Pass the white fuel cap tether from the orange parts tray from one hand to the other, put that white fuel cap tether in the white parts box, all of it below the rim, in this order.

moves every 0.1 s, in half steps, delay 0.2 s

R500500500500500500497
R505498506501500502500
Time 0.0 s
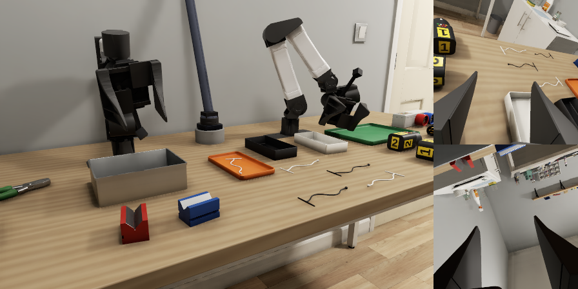C515 R468534393550535421587481546075 L603538485503529404401488493075

R513496515505500506493
R530496535513502511500
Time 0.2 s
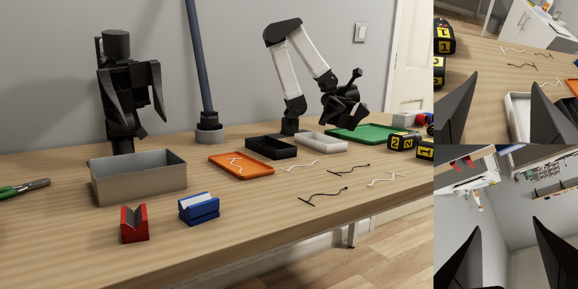C515 R469534393550536421587481546072 L603538485503529404401488493075

R547498558520502518491
R559506574525502524500
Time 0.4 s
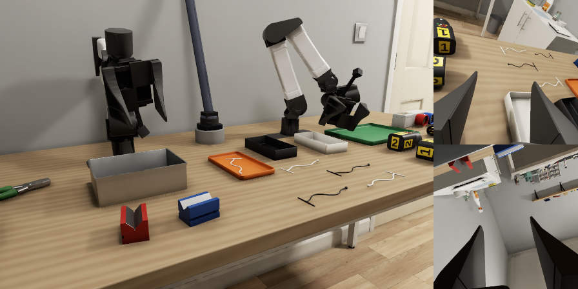C515 R471534396549539422587483546065 L603538485503529404401488493075

R562510579526502526492
R566514583528502524500
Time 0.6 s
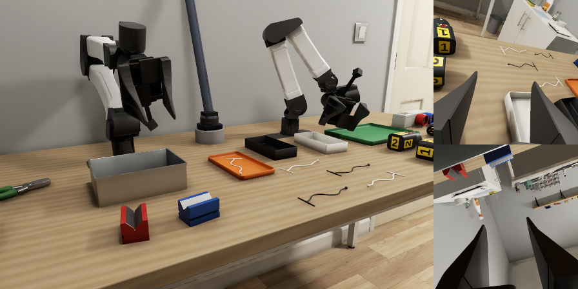C515 R476534403546549426588486545056 L603538485503529404401488493075

R567516585528502524492
R567524585528502524500
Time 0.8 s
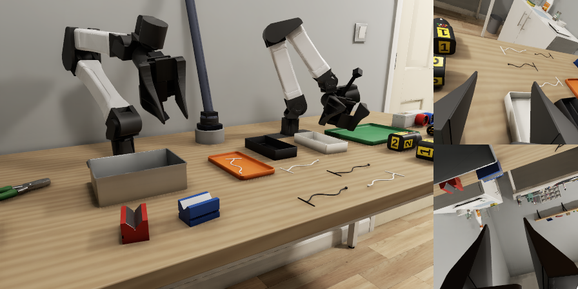C515 R483536411541560431589489544048 L603538485503529404401488493075

R564530585528502524493
R561540584526502523500
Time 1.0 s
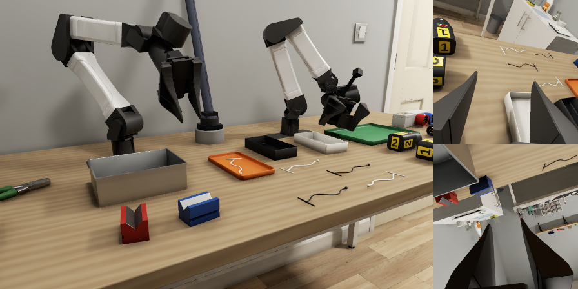C515 R489538419537569438589492544040 L603538485503529404401488493075

R562550581525502521495
R559560578526500518500
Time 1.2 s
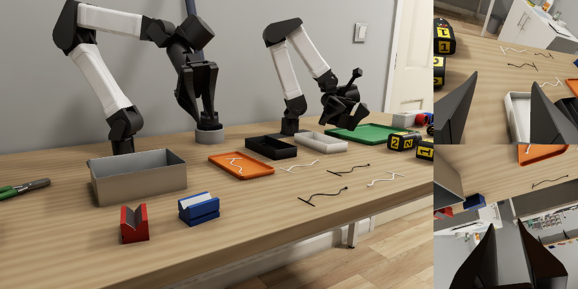C515 R495541426530577444590496543033 L603538485503529404401488493075

R553566573523500515500
R541562559519500513500
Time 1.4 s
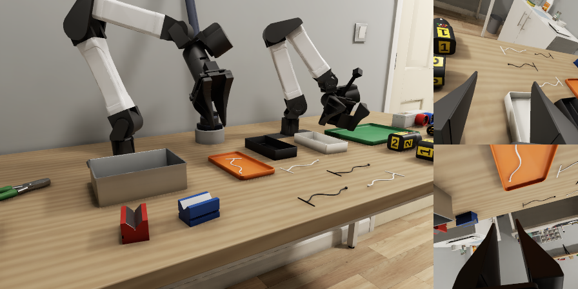C515 R500546434525583450590499543028 L603538485503529404401488493075

R530548545514500509500
R522530526510498503500
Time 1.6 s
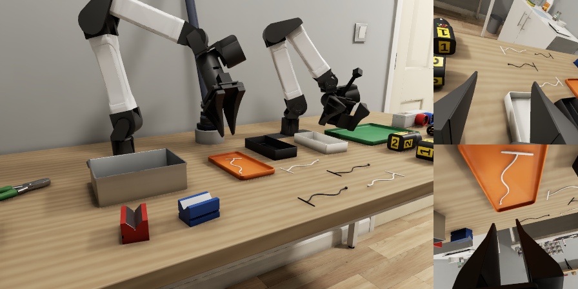C515 R504552439521587455590501543028 L603538485503529404401488493075

R514516512506500501497
R508506504502500499497
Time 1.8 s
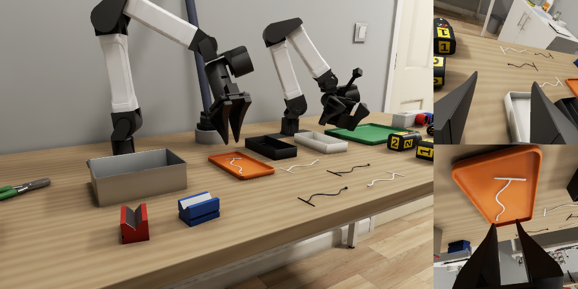C515 R506555442519589458590501544028 L603538485503529404401488493075

hold
R504500502
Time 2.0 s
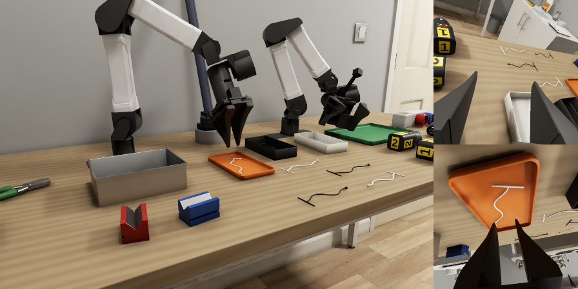C515 R506556443519589458590501544025 L603538485503529404401488493075

hold
hold
R498510497502502499497
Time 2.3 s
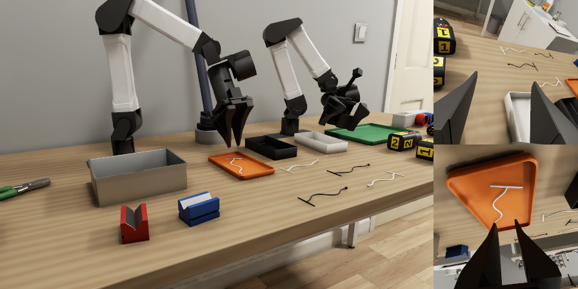C515 R506556443519589458590501544025 L603538485503529404401488493075

R493520490502504499490
R485532483
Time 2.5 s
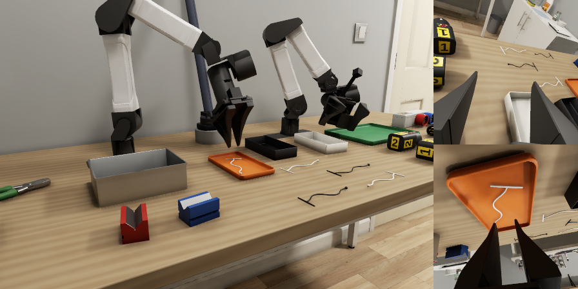C515 R506556442519589458590501543022 L603538485503529404401488493075

R484540477502504499500
R489540478
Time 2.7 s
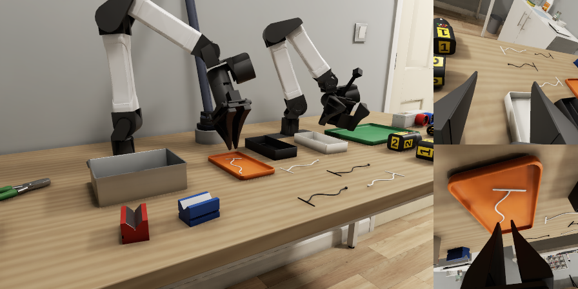C515 R505559441519589458591500542015 L603538485503529404401488493075

R497534482
R500528490
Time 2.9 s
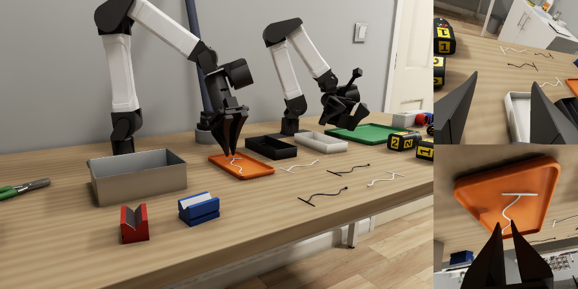C515 R504563439518589459591500541015 L603538485503529404401488493075

R502522496
hold
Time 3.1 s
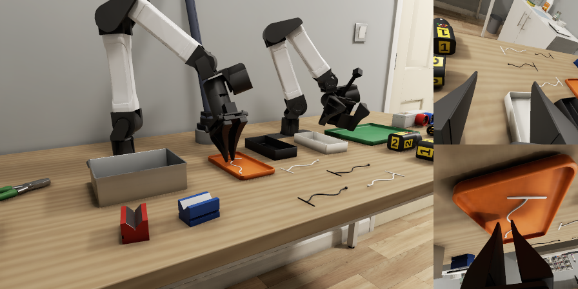C515 R504566438518589458591500541015 L603538485503529404401488493075

hold
R497508502501500502500
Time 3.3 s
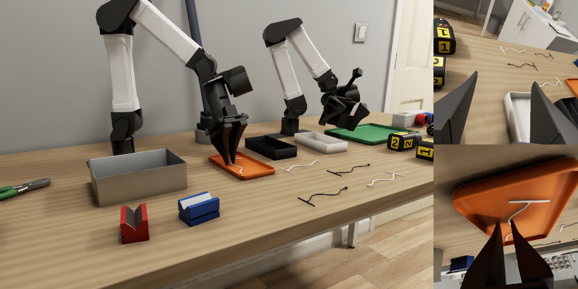C515 R504566437519589458591500541015 L603538485503529404401488493075

hold
hold
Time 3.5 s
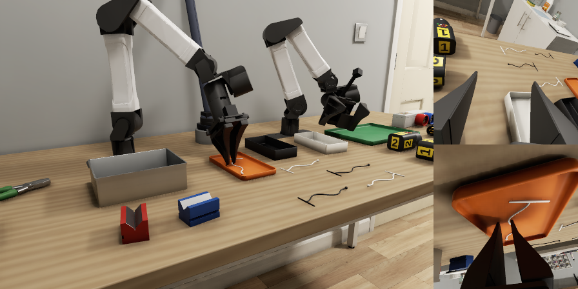C515 R504566437519588457591500541015 L603538485503529404401488493075

R496508505
R496510505502500503497
hold
R497508507504500502497
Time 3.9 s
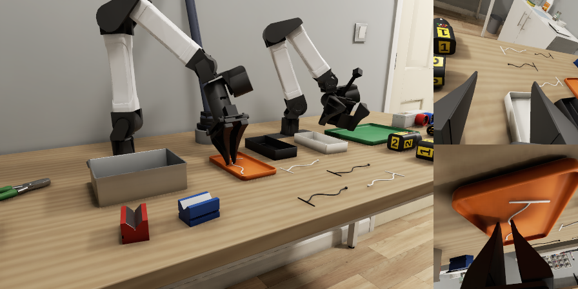C515 R504566437519588457591500541015 L603538485503529404401488493075

hold
R496508508504500502497
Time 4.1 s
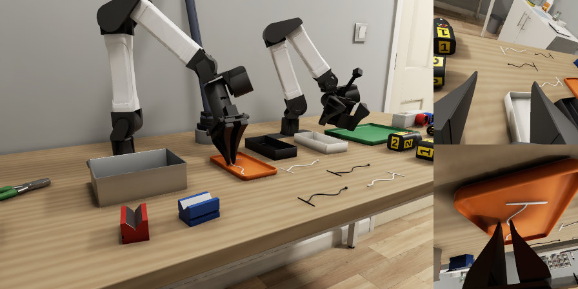C515 R504567437519588457591500541008 L603538485503529404401488493075

hold
hold
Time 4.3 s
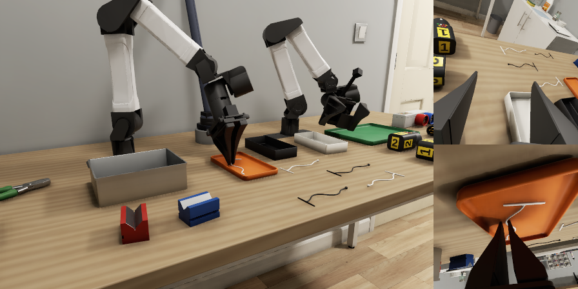C515 R504567437519588456591500541001 L603538485503529404401488493075

R496508508506500501500
hold
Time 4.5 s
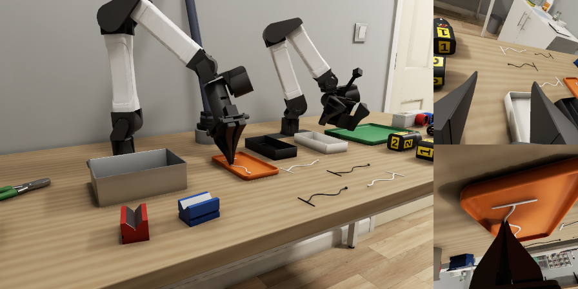C515 R504567437519588456591500541001 L603538485503529404401488493075

R496508508
hold
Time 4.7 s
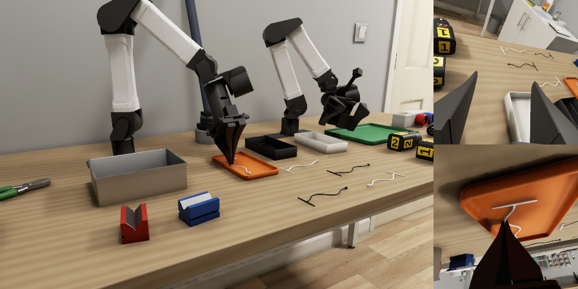C515 R504567437519588456591500541001 L603538485503529404401488493075

hold
R496502508 L493494500503506493500
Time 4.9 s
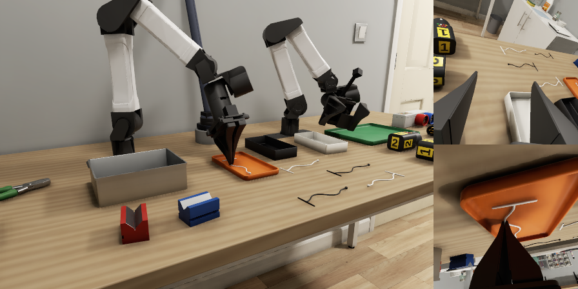C515 R504567436519588456591500541001 L603538485503529404401488493075

R494494509 L484484499507512485493
R495482511506498501500 L469470495512522472500
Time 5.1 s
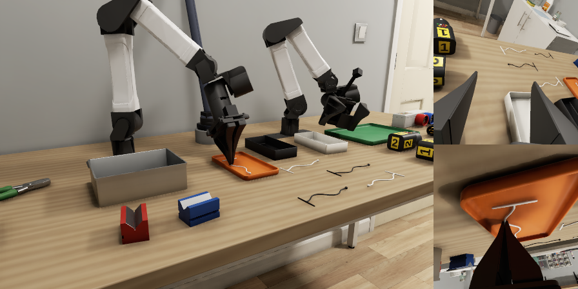C515 R504567436519588456591500541001 L603538485503529404401489493075

R498468511506498498500 L455460493516532461494
R509456513507496490500 L444456491517540455500
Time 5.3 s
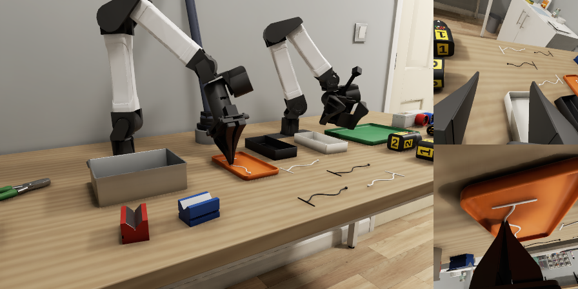C515 R504566437519588457591500541001 L601537484501531405400495498068

R517450517509492486500 L437460491518544453495
R526452526514488482500 L431470493516546451500
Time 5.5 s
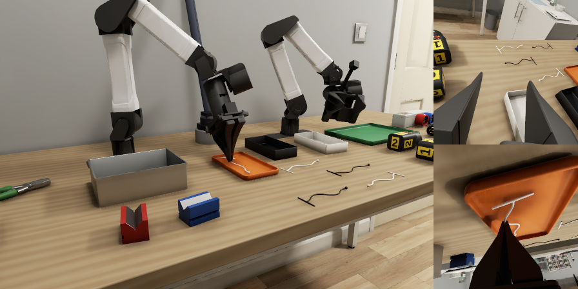C515 R504563438520589459591498542001 L597533484495536407401508508062

R531456532519486481500 L425482495516546451494
R534460540523486484500 L420492496515548449500
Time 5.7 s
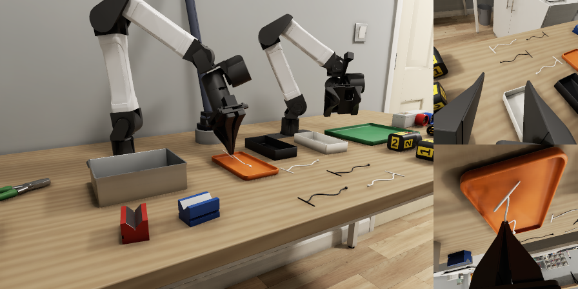C515 R506558439526589462590492544001 L592529483489542410405523523057

R538462542522486486500 L417498498515550452495
R539468543523486488500 L417502498513552453500
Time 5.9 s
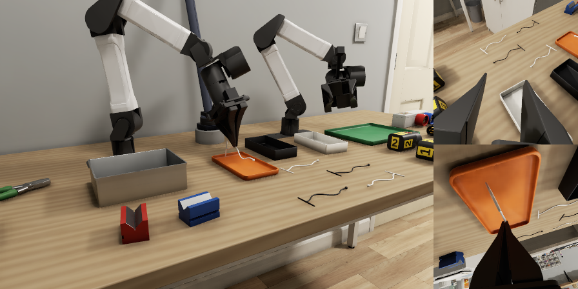C515 R509554443533589470587484547001 L585527482483549414415536537051

R540474545526486488500 L417504498511552455495
R539476546527486490500 L418506500510552456500
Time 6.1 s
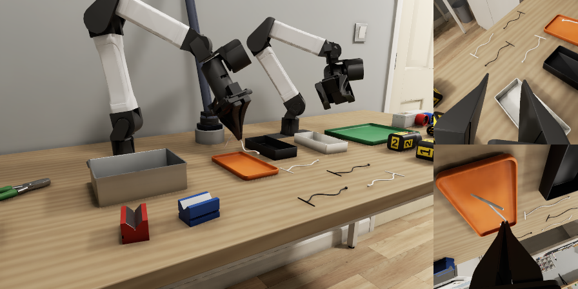C515 R513551447538590478584476548001 L577527482478555419429548552046

R544476547526486488500 L421508500510554456495
R546476546526488488500 L424510498510554456500
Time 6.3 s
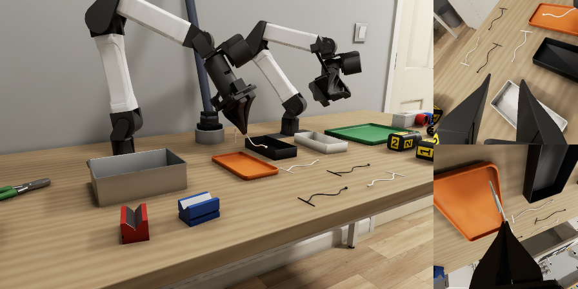C515 R516549451541590488581469549001 L570527481473561425446555564041

R545476544526488488500 L426510494507554455494
R542476544526488488500 L430510489505554456500
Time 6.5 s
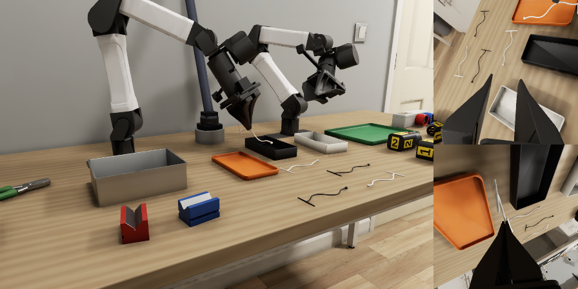C515 R520546455545589497578463550001 L562528481470566432467560573036

R539478543525488490500 L435514485505556459496
R531482536520492490500 L440514482505556462500
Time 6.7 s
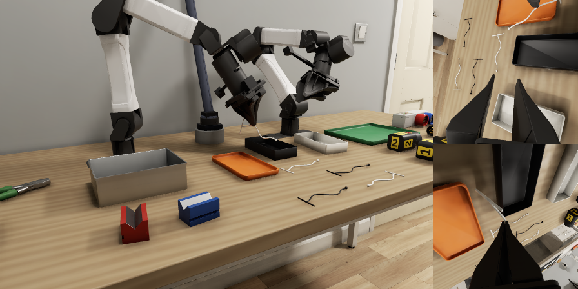C515 R523544460547588506575456549001 L555529480468572438489562578030

R523488525514494492500 L443518480503554466500
R515492514 L457514482503544473500
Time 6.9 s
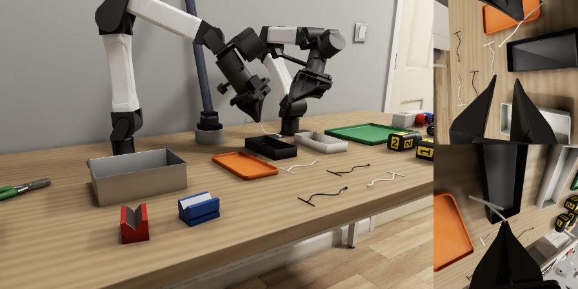C515 R526543463549586515572450549001 L549530478468577445511561579026

L472512488501530482500
L486508495502518489500
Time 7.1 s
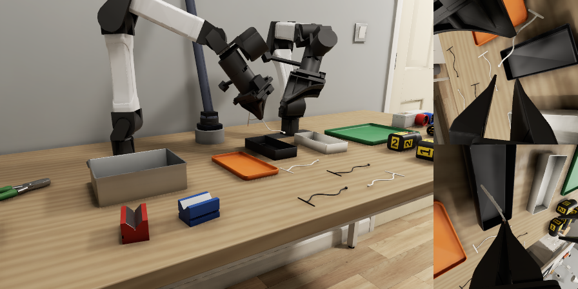C515 R528542465551584519570447548001 L544531476467581451530558576026

L496506501501508494497
L501504504502504496497
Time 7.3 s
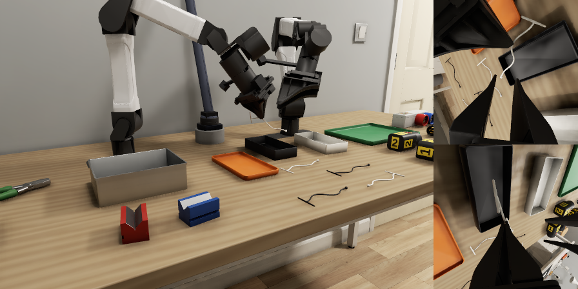C515 R528542466551584519570447548001 L541532475467582454538556573026

hold
hold
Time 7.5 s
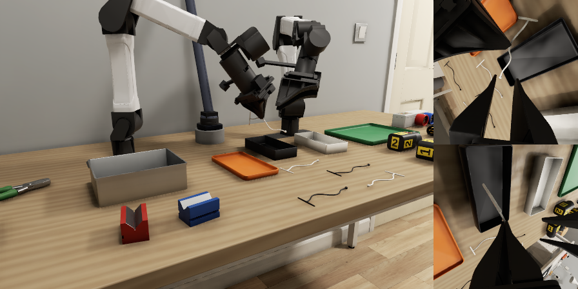C515 R528542466551584519570447548001 L541532474467582453539557572023

hold
hold
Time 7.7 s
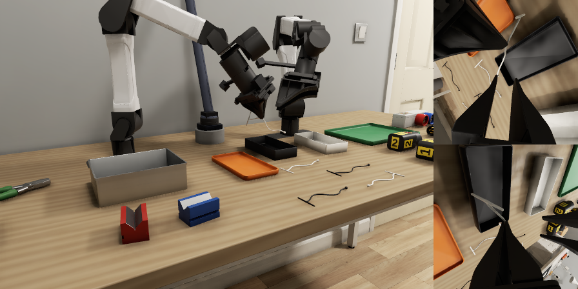C515 R528542466551584519570447548001 L541532474468582454539556573023

hold
hold
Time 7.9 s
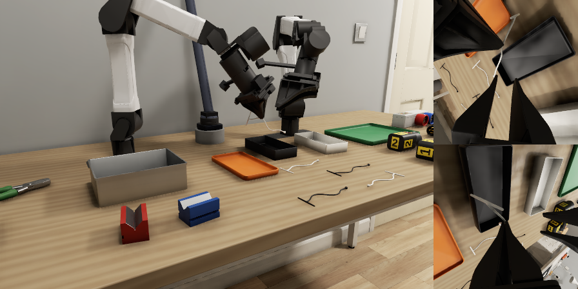C515 R528542466551584519570447548001 L541532474468583454539556573023

hold
hold
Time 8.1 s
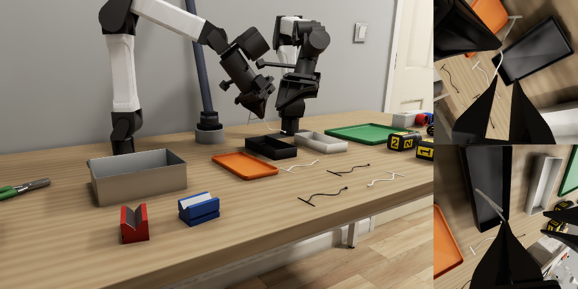C515 R528542466551584519570447548001 L541532474468583454539556573023

L502510496496508495500
L503520483493512493500
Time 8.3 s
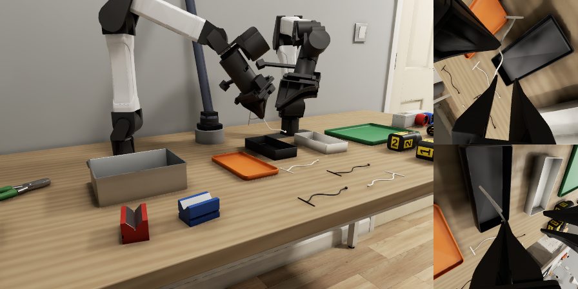C515 R528542466551584519570447548001 L541532474468583454539556573023

L503532466487518492500
L501538454484522492500
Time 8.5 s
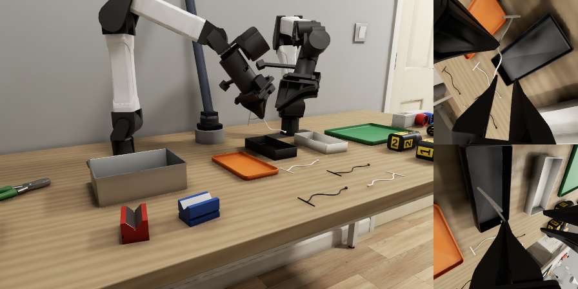C515 R528541466551584519570447548001 L541533474468583454541556572023

L498538457485520493500
L497532462488514494500
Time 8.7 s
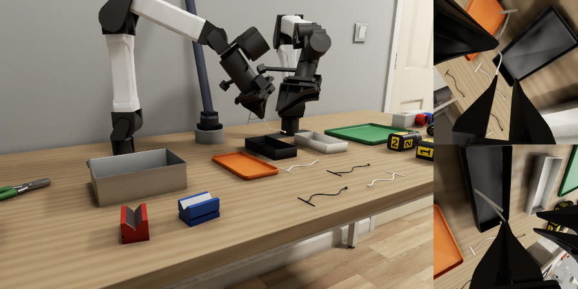C515 R528541466551584519570447548001 L542536470467582452547558567023

L496528471492508496500
L494526478
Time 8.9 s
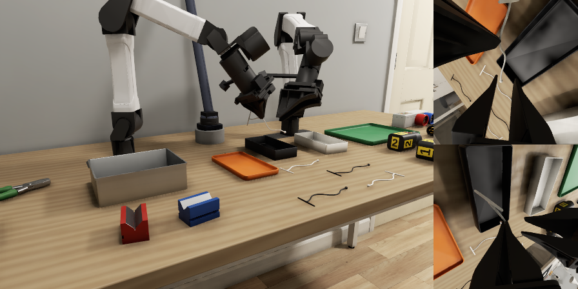C515 R528541466551584519570447548001 L541540466466580451552560561023

L493522483
L493518487
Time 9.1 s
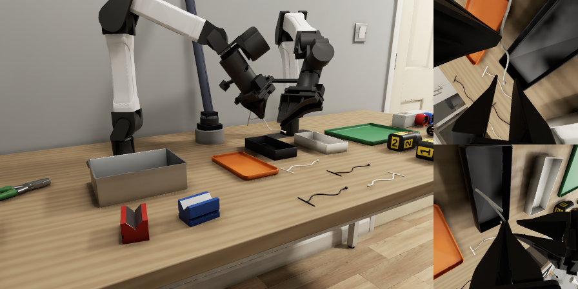C515 R528541466551584519570447548001 L541542464466579450554561559023

hold
hold
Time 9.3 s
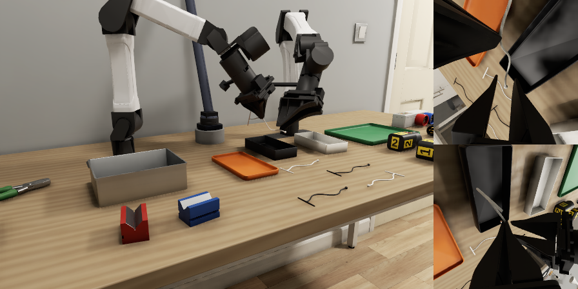C515 R528541466551584519570447548001 L540544462465579450554561558023

hold
hold
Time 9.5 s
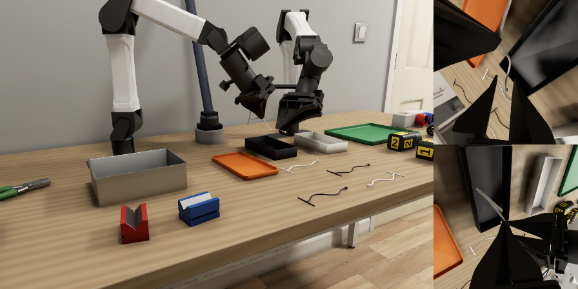C515 R528541466551584519570447548001 L540545462465579450554561558023

hold
L498506497500500500497
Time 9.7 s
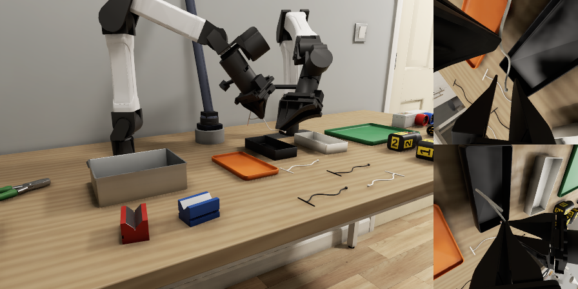C515 R528541466551584519570447548001 L540545462465579450554561558023

L496508495500500500496
L496506495498498501497
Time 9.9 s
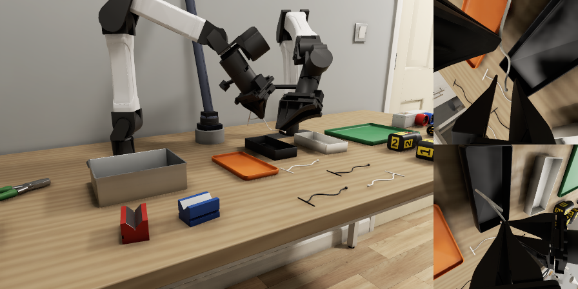C515 R528541466551584519570447548001 L540545462465579450554561558022

hold
L500502497500498500497
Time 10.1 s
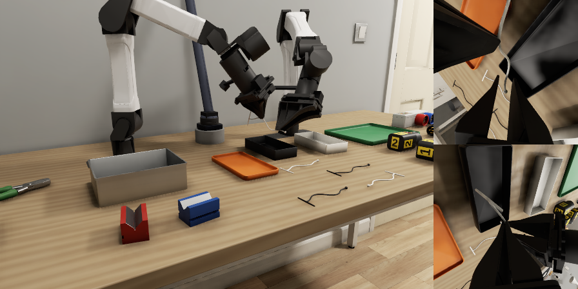C515 R528541466551584519570447548001 L539546462465579450554561558017

hold
L500500497499500498497
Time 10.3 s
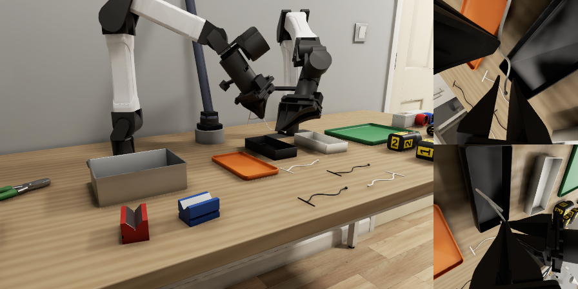C515 R528541466551584519570447548001 L539546462465579450554561558014

hold
L502498499500500500497
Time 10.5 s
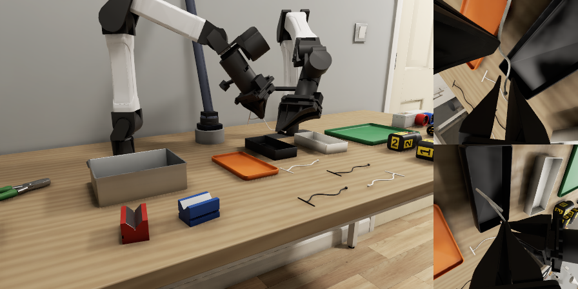C515 R528541466551584519570447548001 L539546461465579450554561558011

hold
L500500500500500500497
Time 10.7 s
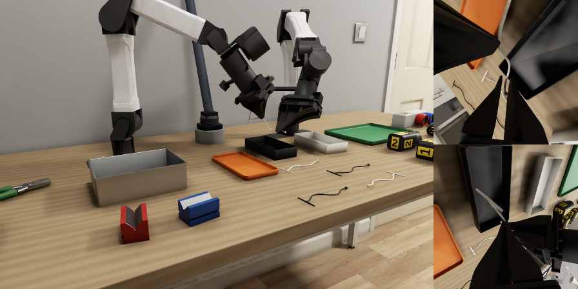C515 R528541466551584519570447548001 L539546461465579450554561558006

hold
hold
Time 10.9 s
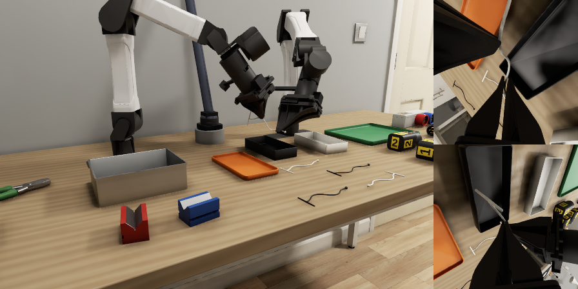C515 R528541466551584519570447548001 L539546461465579449554561558001

hold
hold
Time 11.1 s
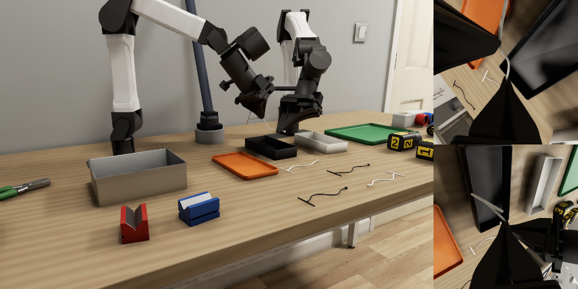C515 R528541466551584519570447548001 L539546461465579449554561558001

hold
hold
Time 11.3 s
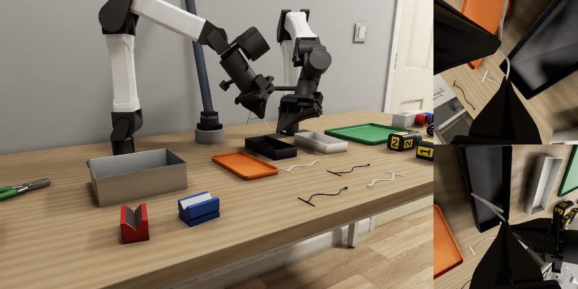C515 R528541466551584519570447548001 L539546461465579449554561558001

hold
hold
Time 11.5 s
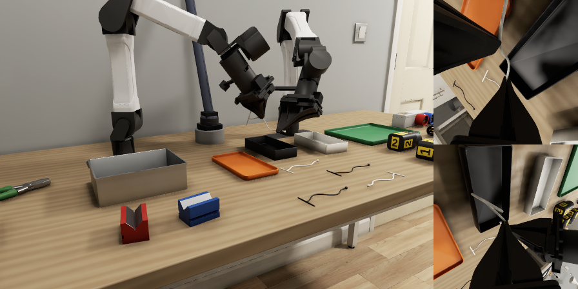C515 R528541466551584519570447548001 L539546461465579449554561558001

hold
hold
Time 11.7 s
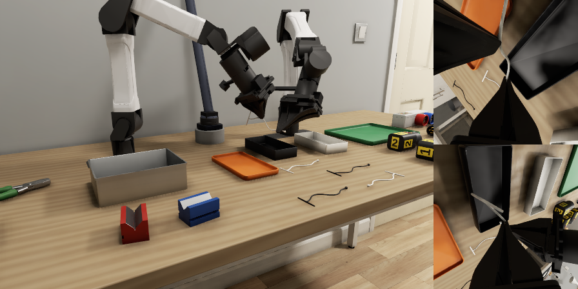C515 R528541466551584519570447548001 L539546461465579449554561558001

hold
hold
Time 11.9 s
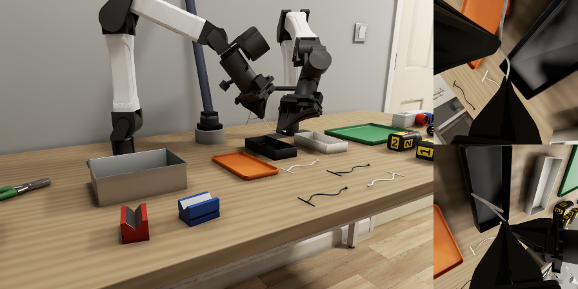C515 R528541466551584519570447548001 L539546461465579449554561558001

R504498502502500499515
hold
hold
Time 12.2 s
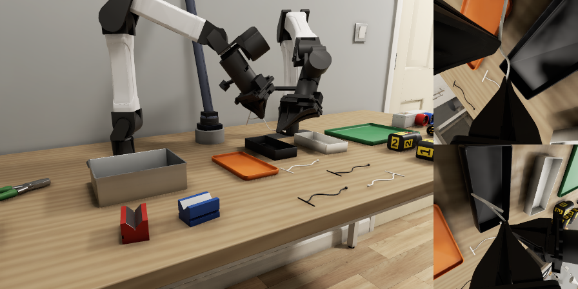C515 R528541466551584519570447548003 L539546461465579449554561558001

R503498500
R500494500
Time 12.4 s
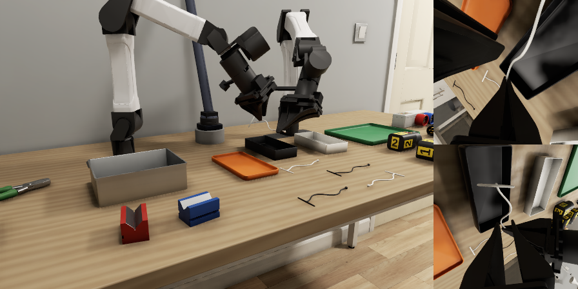C515 R528541466551584519570447548016 L539546461465579449554561558001

R496488498
R486474495502500499505 L506500501499500498500
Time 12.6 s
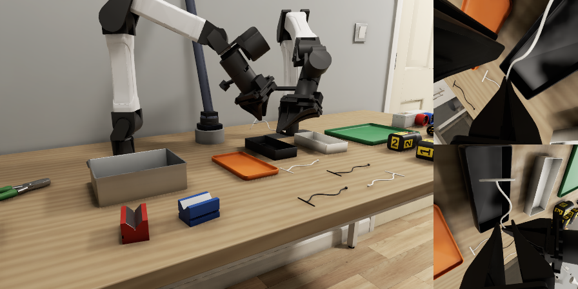C515 R528541466551584519570447548016 L539546461465579449554561558001

R473460490 L518498504499504496500
R458458479500500500516 L538498512499508491500
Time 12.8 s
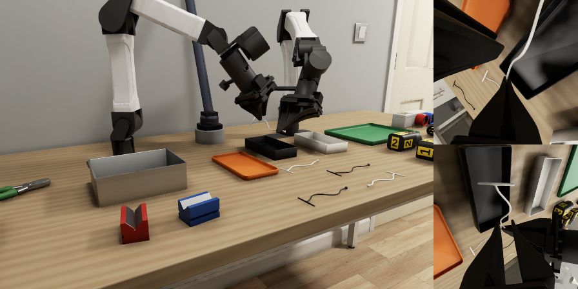C515 R528540465551584519570446548016 L539546461465579449554561558001

R442466468 L562498521501512487500
R429478457500500500516 L579498527500514483500
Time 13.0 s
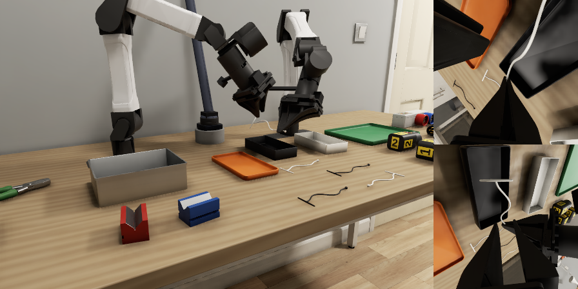C515 R525537464551583520570446547032 L542546462466579450556560557001

R420486452 L588496525499516481500
R415490448502498499515 L596498527499518481500
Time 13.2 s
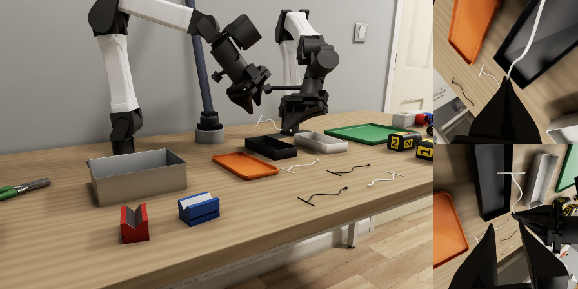C515 R520534460552584519570446547045 L548546464468581451561557555001

R416492450 L600504529500518483500
R428494459503500500505 L598512530500518483500
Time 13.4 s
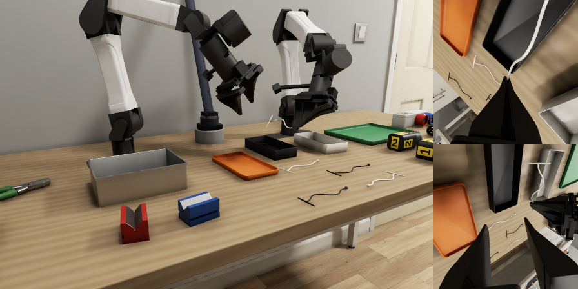C515 R512533455552584519570446548061 L557546466471583452567553551001

R446496470501500502500 L593516529500518483500
R468498484 L576518526501516484500
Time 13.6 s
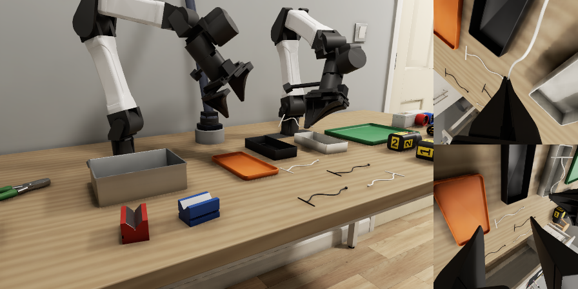C515 R505532450552583519569446548070 L566546469473584453573549547001

R484500495 L555516522502512489500
R493500500 L533512515
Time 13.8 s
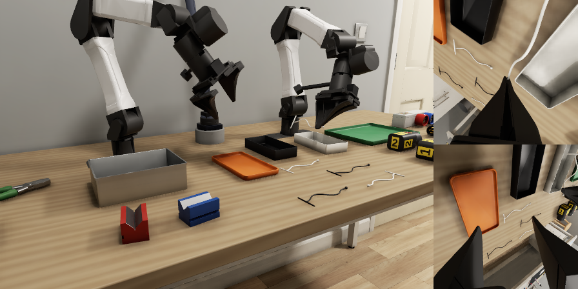C515 R501532448551584519570447547070 L575548471476586455579545543001

hold
L502502503500502500500
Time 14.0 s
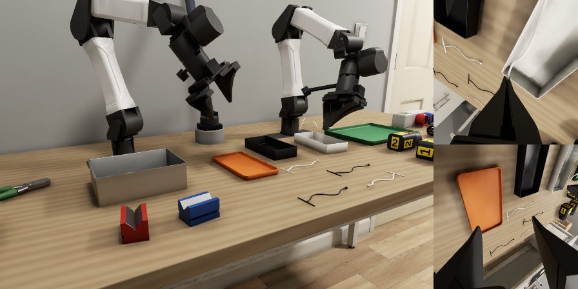C515 R500532447551584519570447547070 L580550473477587456582542540001

hold
hold
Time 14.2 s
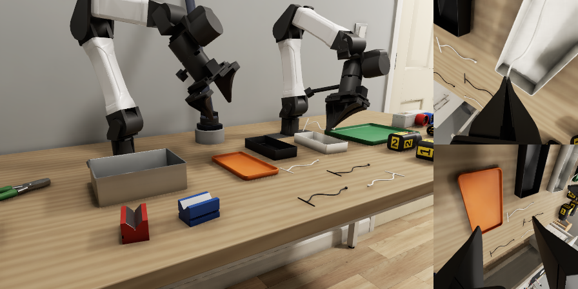C515 R500532447551584519570447547070 L581550473477587456582541540001

hold
hold
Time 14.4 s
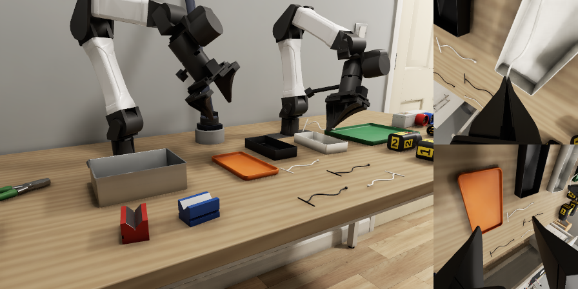C515 R500532447551584519570447547070 L581550473477587456582541540001

L498510501504504502500
L497522502508506504500
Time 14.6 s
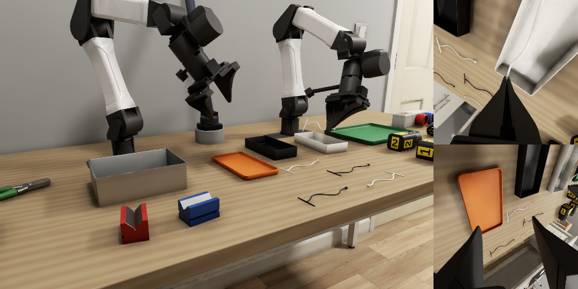C515 R500532447551584519570447547070 L581550473477587456582541540001

L500532503512506506500
L501540502512506506500
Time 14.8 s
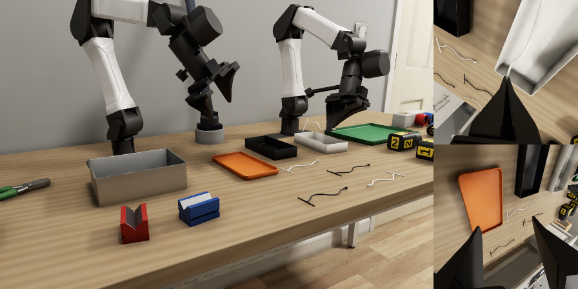C515 R500532447551584519570447547070 L581551474476587458582541539001

L501540502
L500536500503504500500
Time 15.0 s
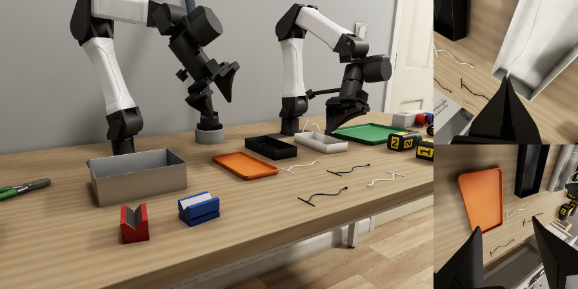C515 R500532447551584519570447547070 L581555474474589462582542540001

L500530503
L500524503
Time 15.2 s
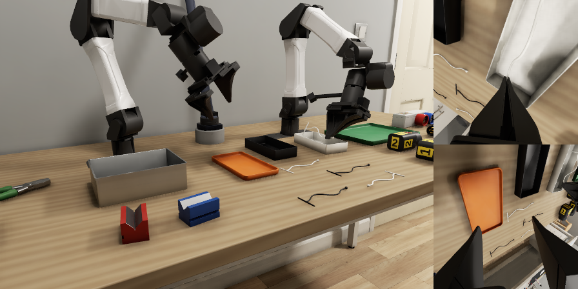C515 R500532447551584519570447547070 L581558474472589464582542540001

L501514502
hold
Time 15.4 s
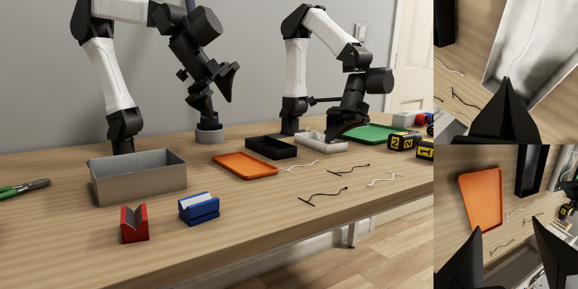C515 R500532447551584519570447547070 L581561474472589464582542539001

hold
hold
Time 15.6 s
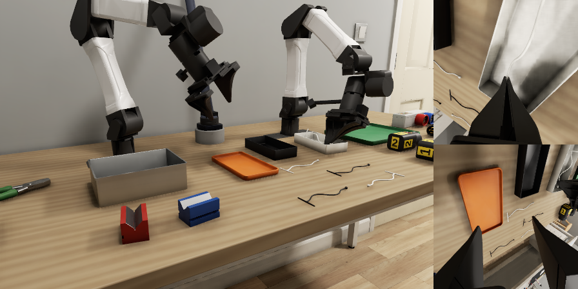C515 R500532447551584519570447547070 L581562474472589464582542539001

hold
L500502500502500499515
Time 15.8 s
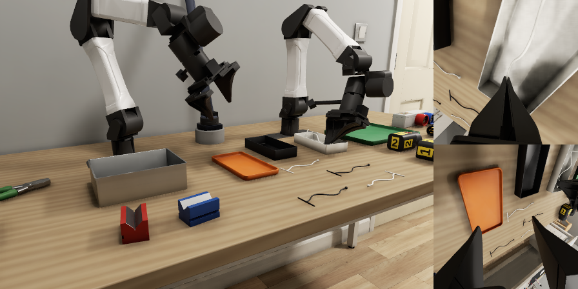C515 R500532447551584519570447547070 L581562474472589464582542539001

hold
hold
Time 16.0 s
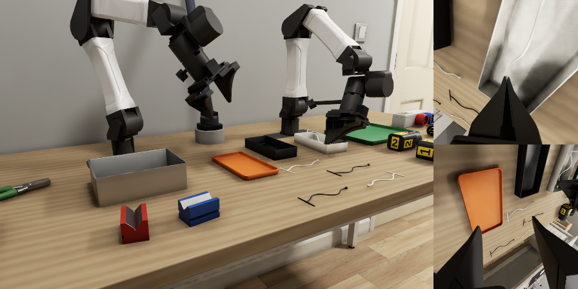C515 R500532447551584519570447547070 L580562474472589465582542539001

hold
hold
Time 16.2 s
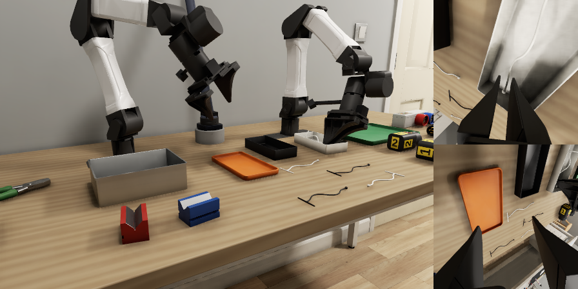C515 R500532447551584519570447547070 L580562474472589465582541540016

L503494500
L502484503500500500506
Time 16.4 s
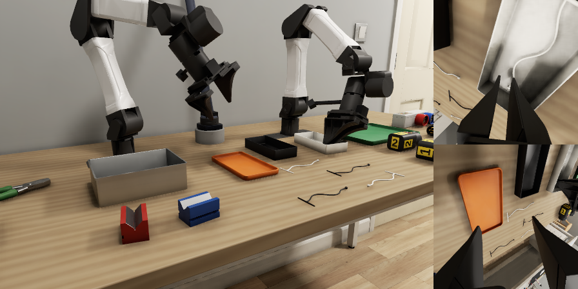C515 R500532447551584519570447547070 L580562474472589465582541540016

L505468506
L509452509499502498521
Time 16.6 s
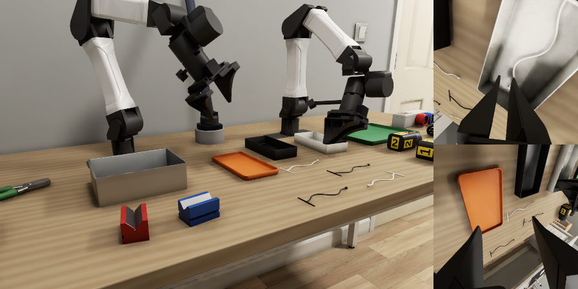C515 R500532447551584519570447547070 L581561474472589465582541540016

L515440514
L520434520500500500519
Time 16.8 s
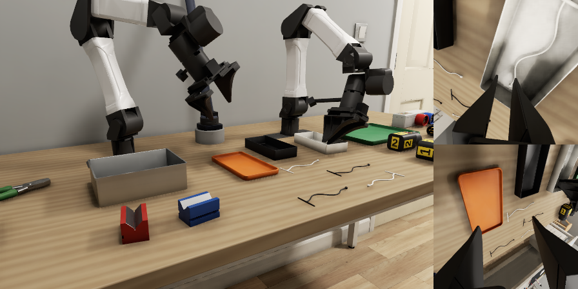C515 R500532447551584519570447547070 L581558475472589465582541540033

L524432527
L527434530500500500507
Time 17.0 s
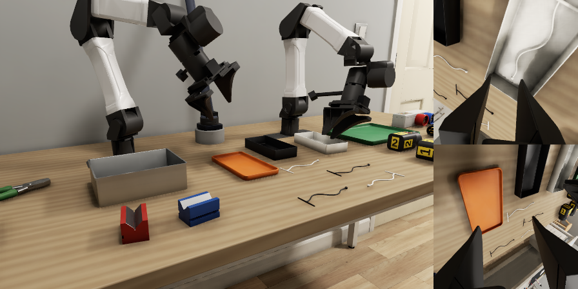C515 R500532447551584519570447547070 L583553476473590465582541539049

L524444527
L517460520
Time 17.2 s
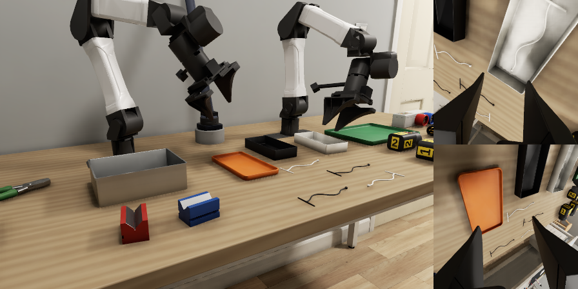C515 R499532447551584519570447547070 L585546479473590465582541540065

L508476511
hold
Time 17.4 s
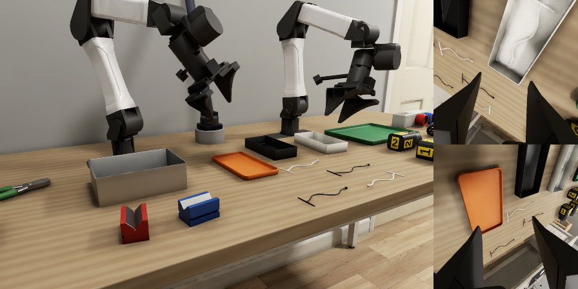C515 R499532447551584519570447547070 L588542481473590465582540540065

hold
hold
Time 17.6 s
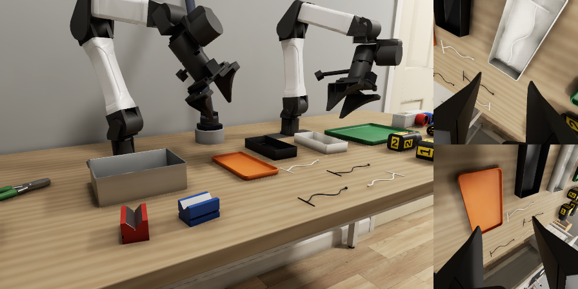C515 R499532447551584519570447547070 L589540482473590465582540540065

hold
L500496500498502501500
hold
L499498498
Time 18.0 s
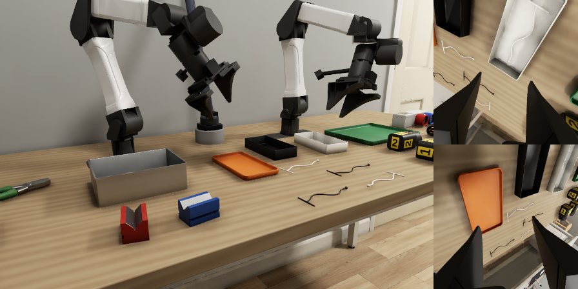C515 R499532447551584519570447547070 L589540482473590465582540540065

hold
hold
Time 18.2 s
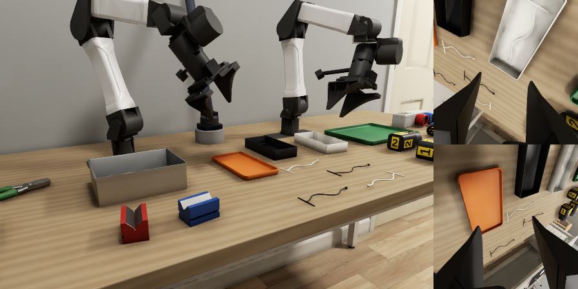C515 R499532447551584519570447547070 L589539482473590465582540540065

hold
hold
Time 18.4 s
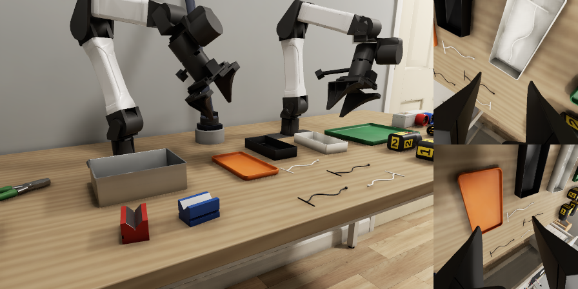C515 R499532447551584519570447547070 L589539482473590465582540540065

hold
hold
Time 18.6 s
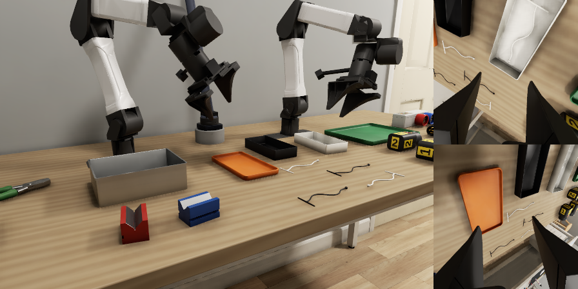C515 R499532447551584519570447547070 L589539482473590465582540540065

hold
hold
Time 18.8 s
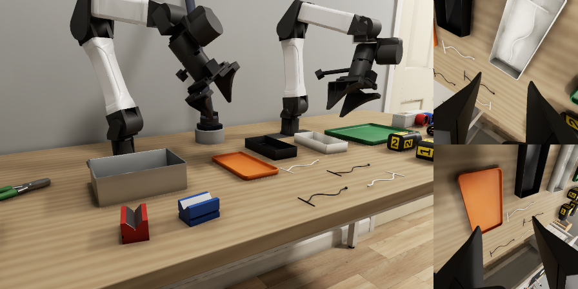C515 R499532447551584519570447547070 L589539482473590465582540540065

done
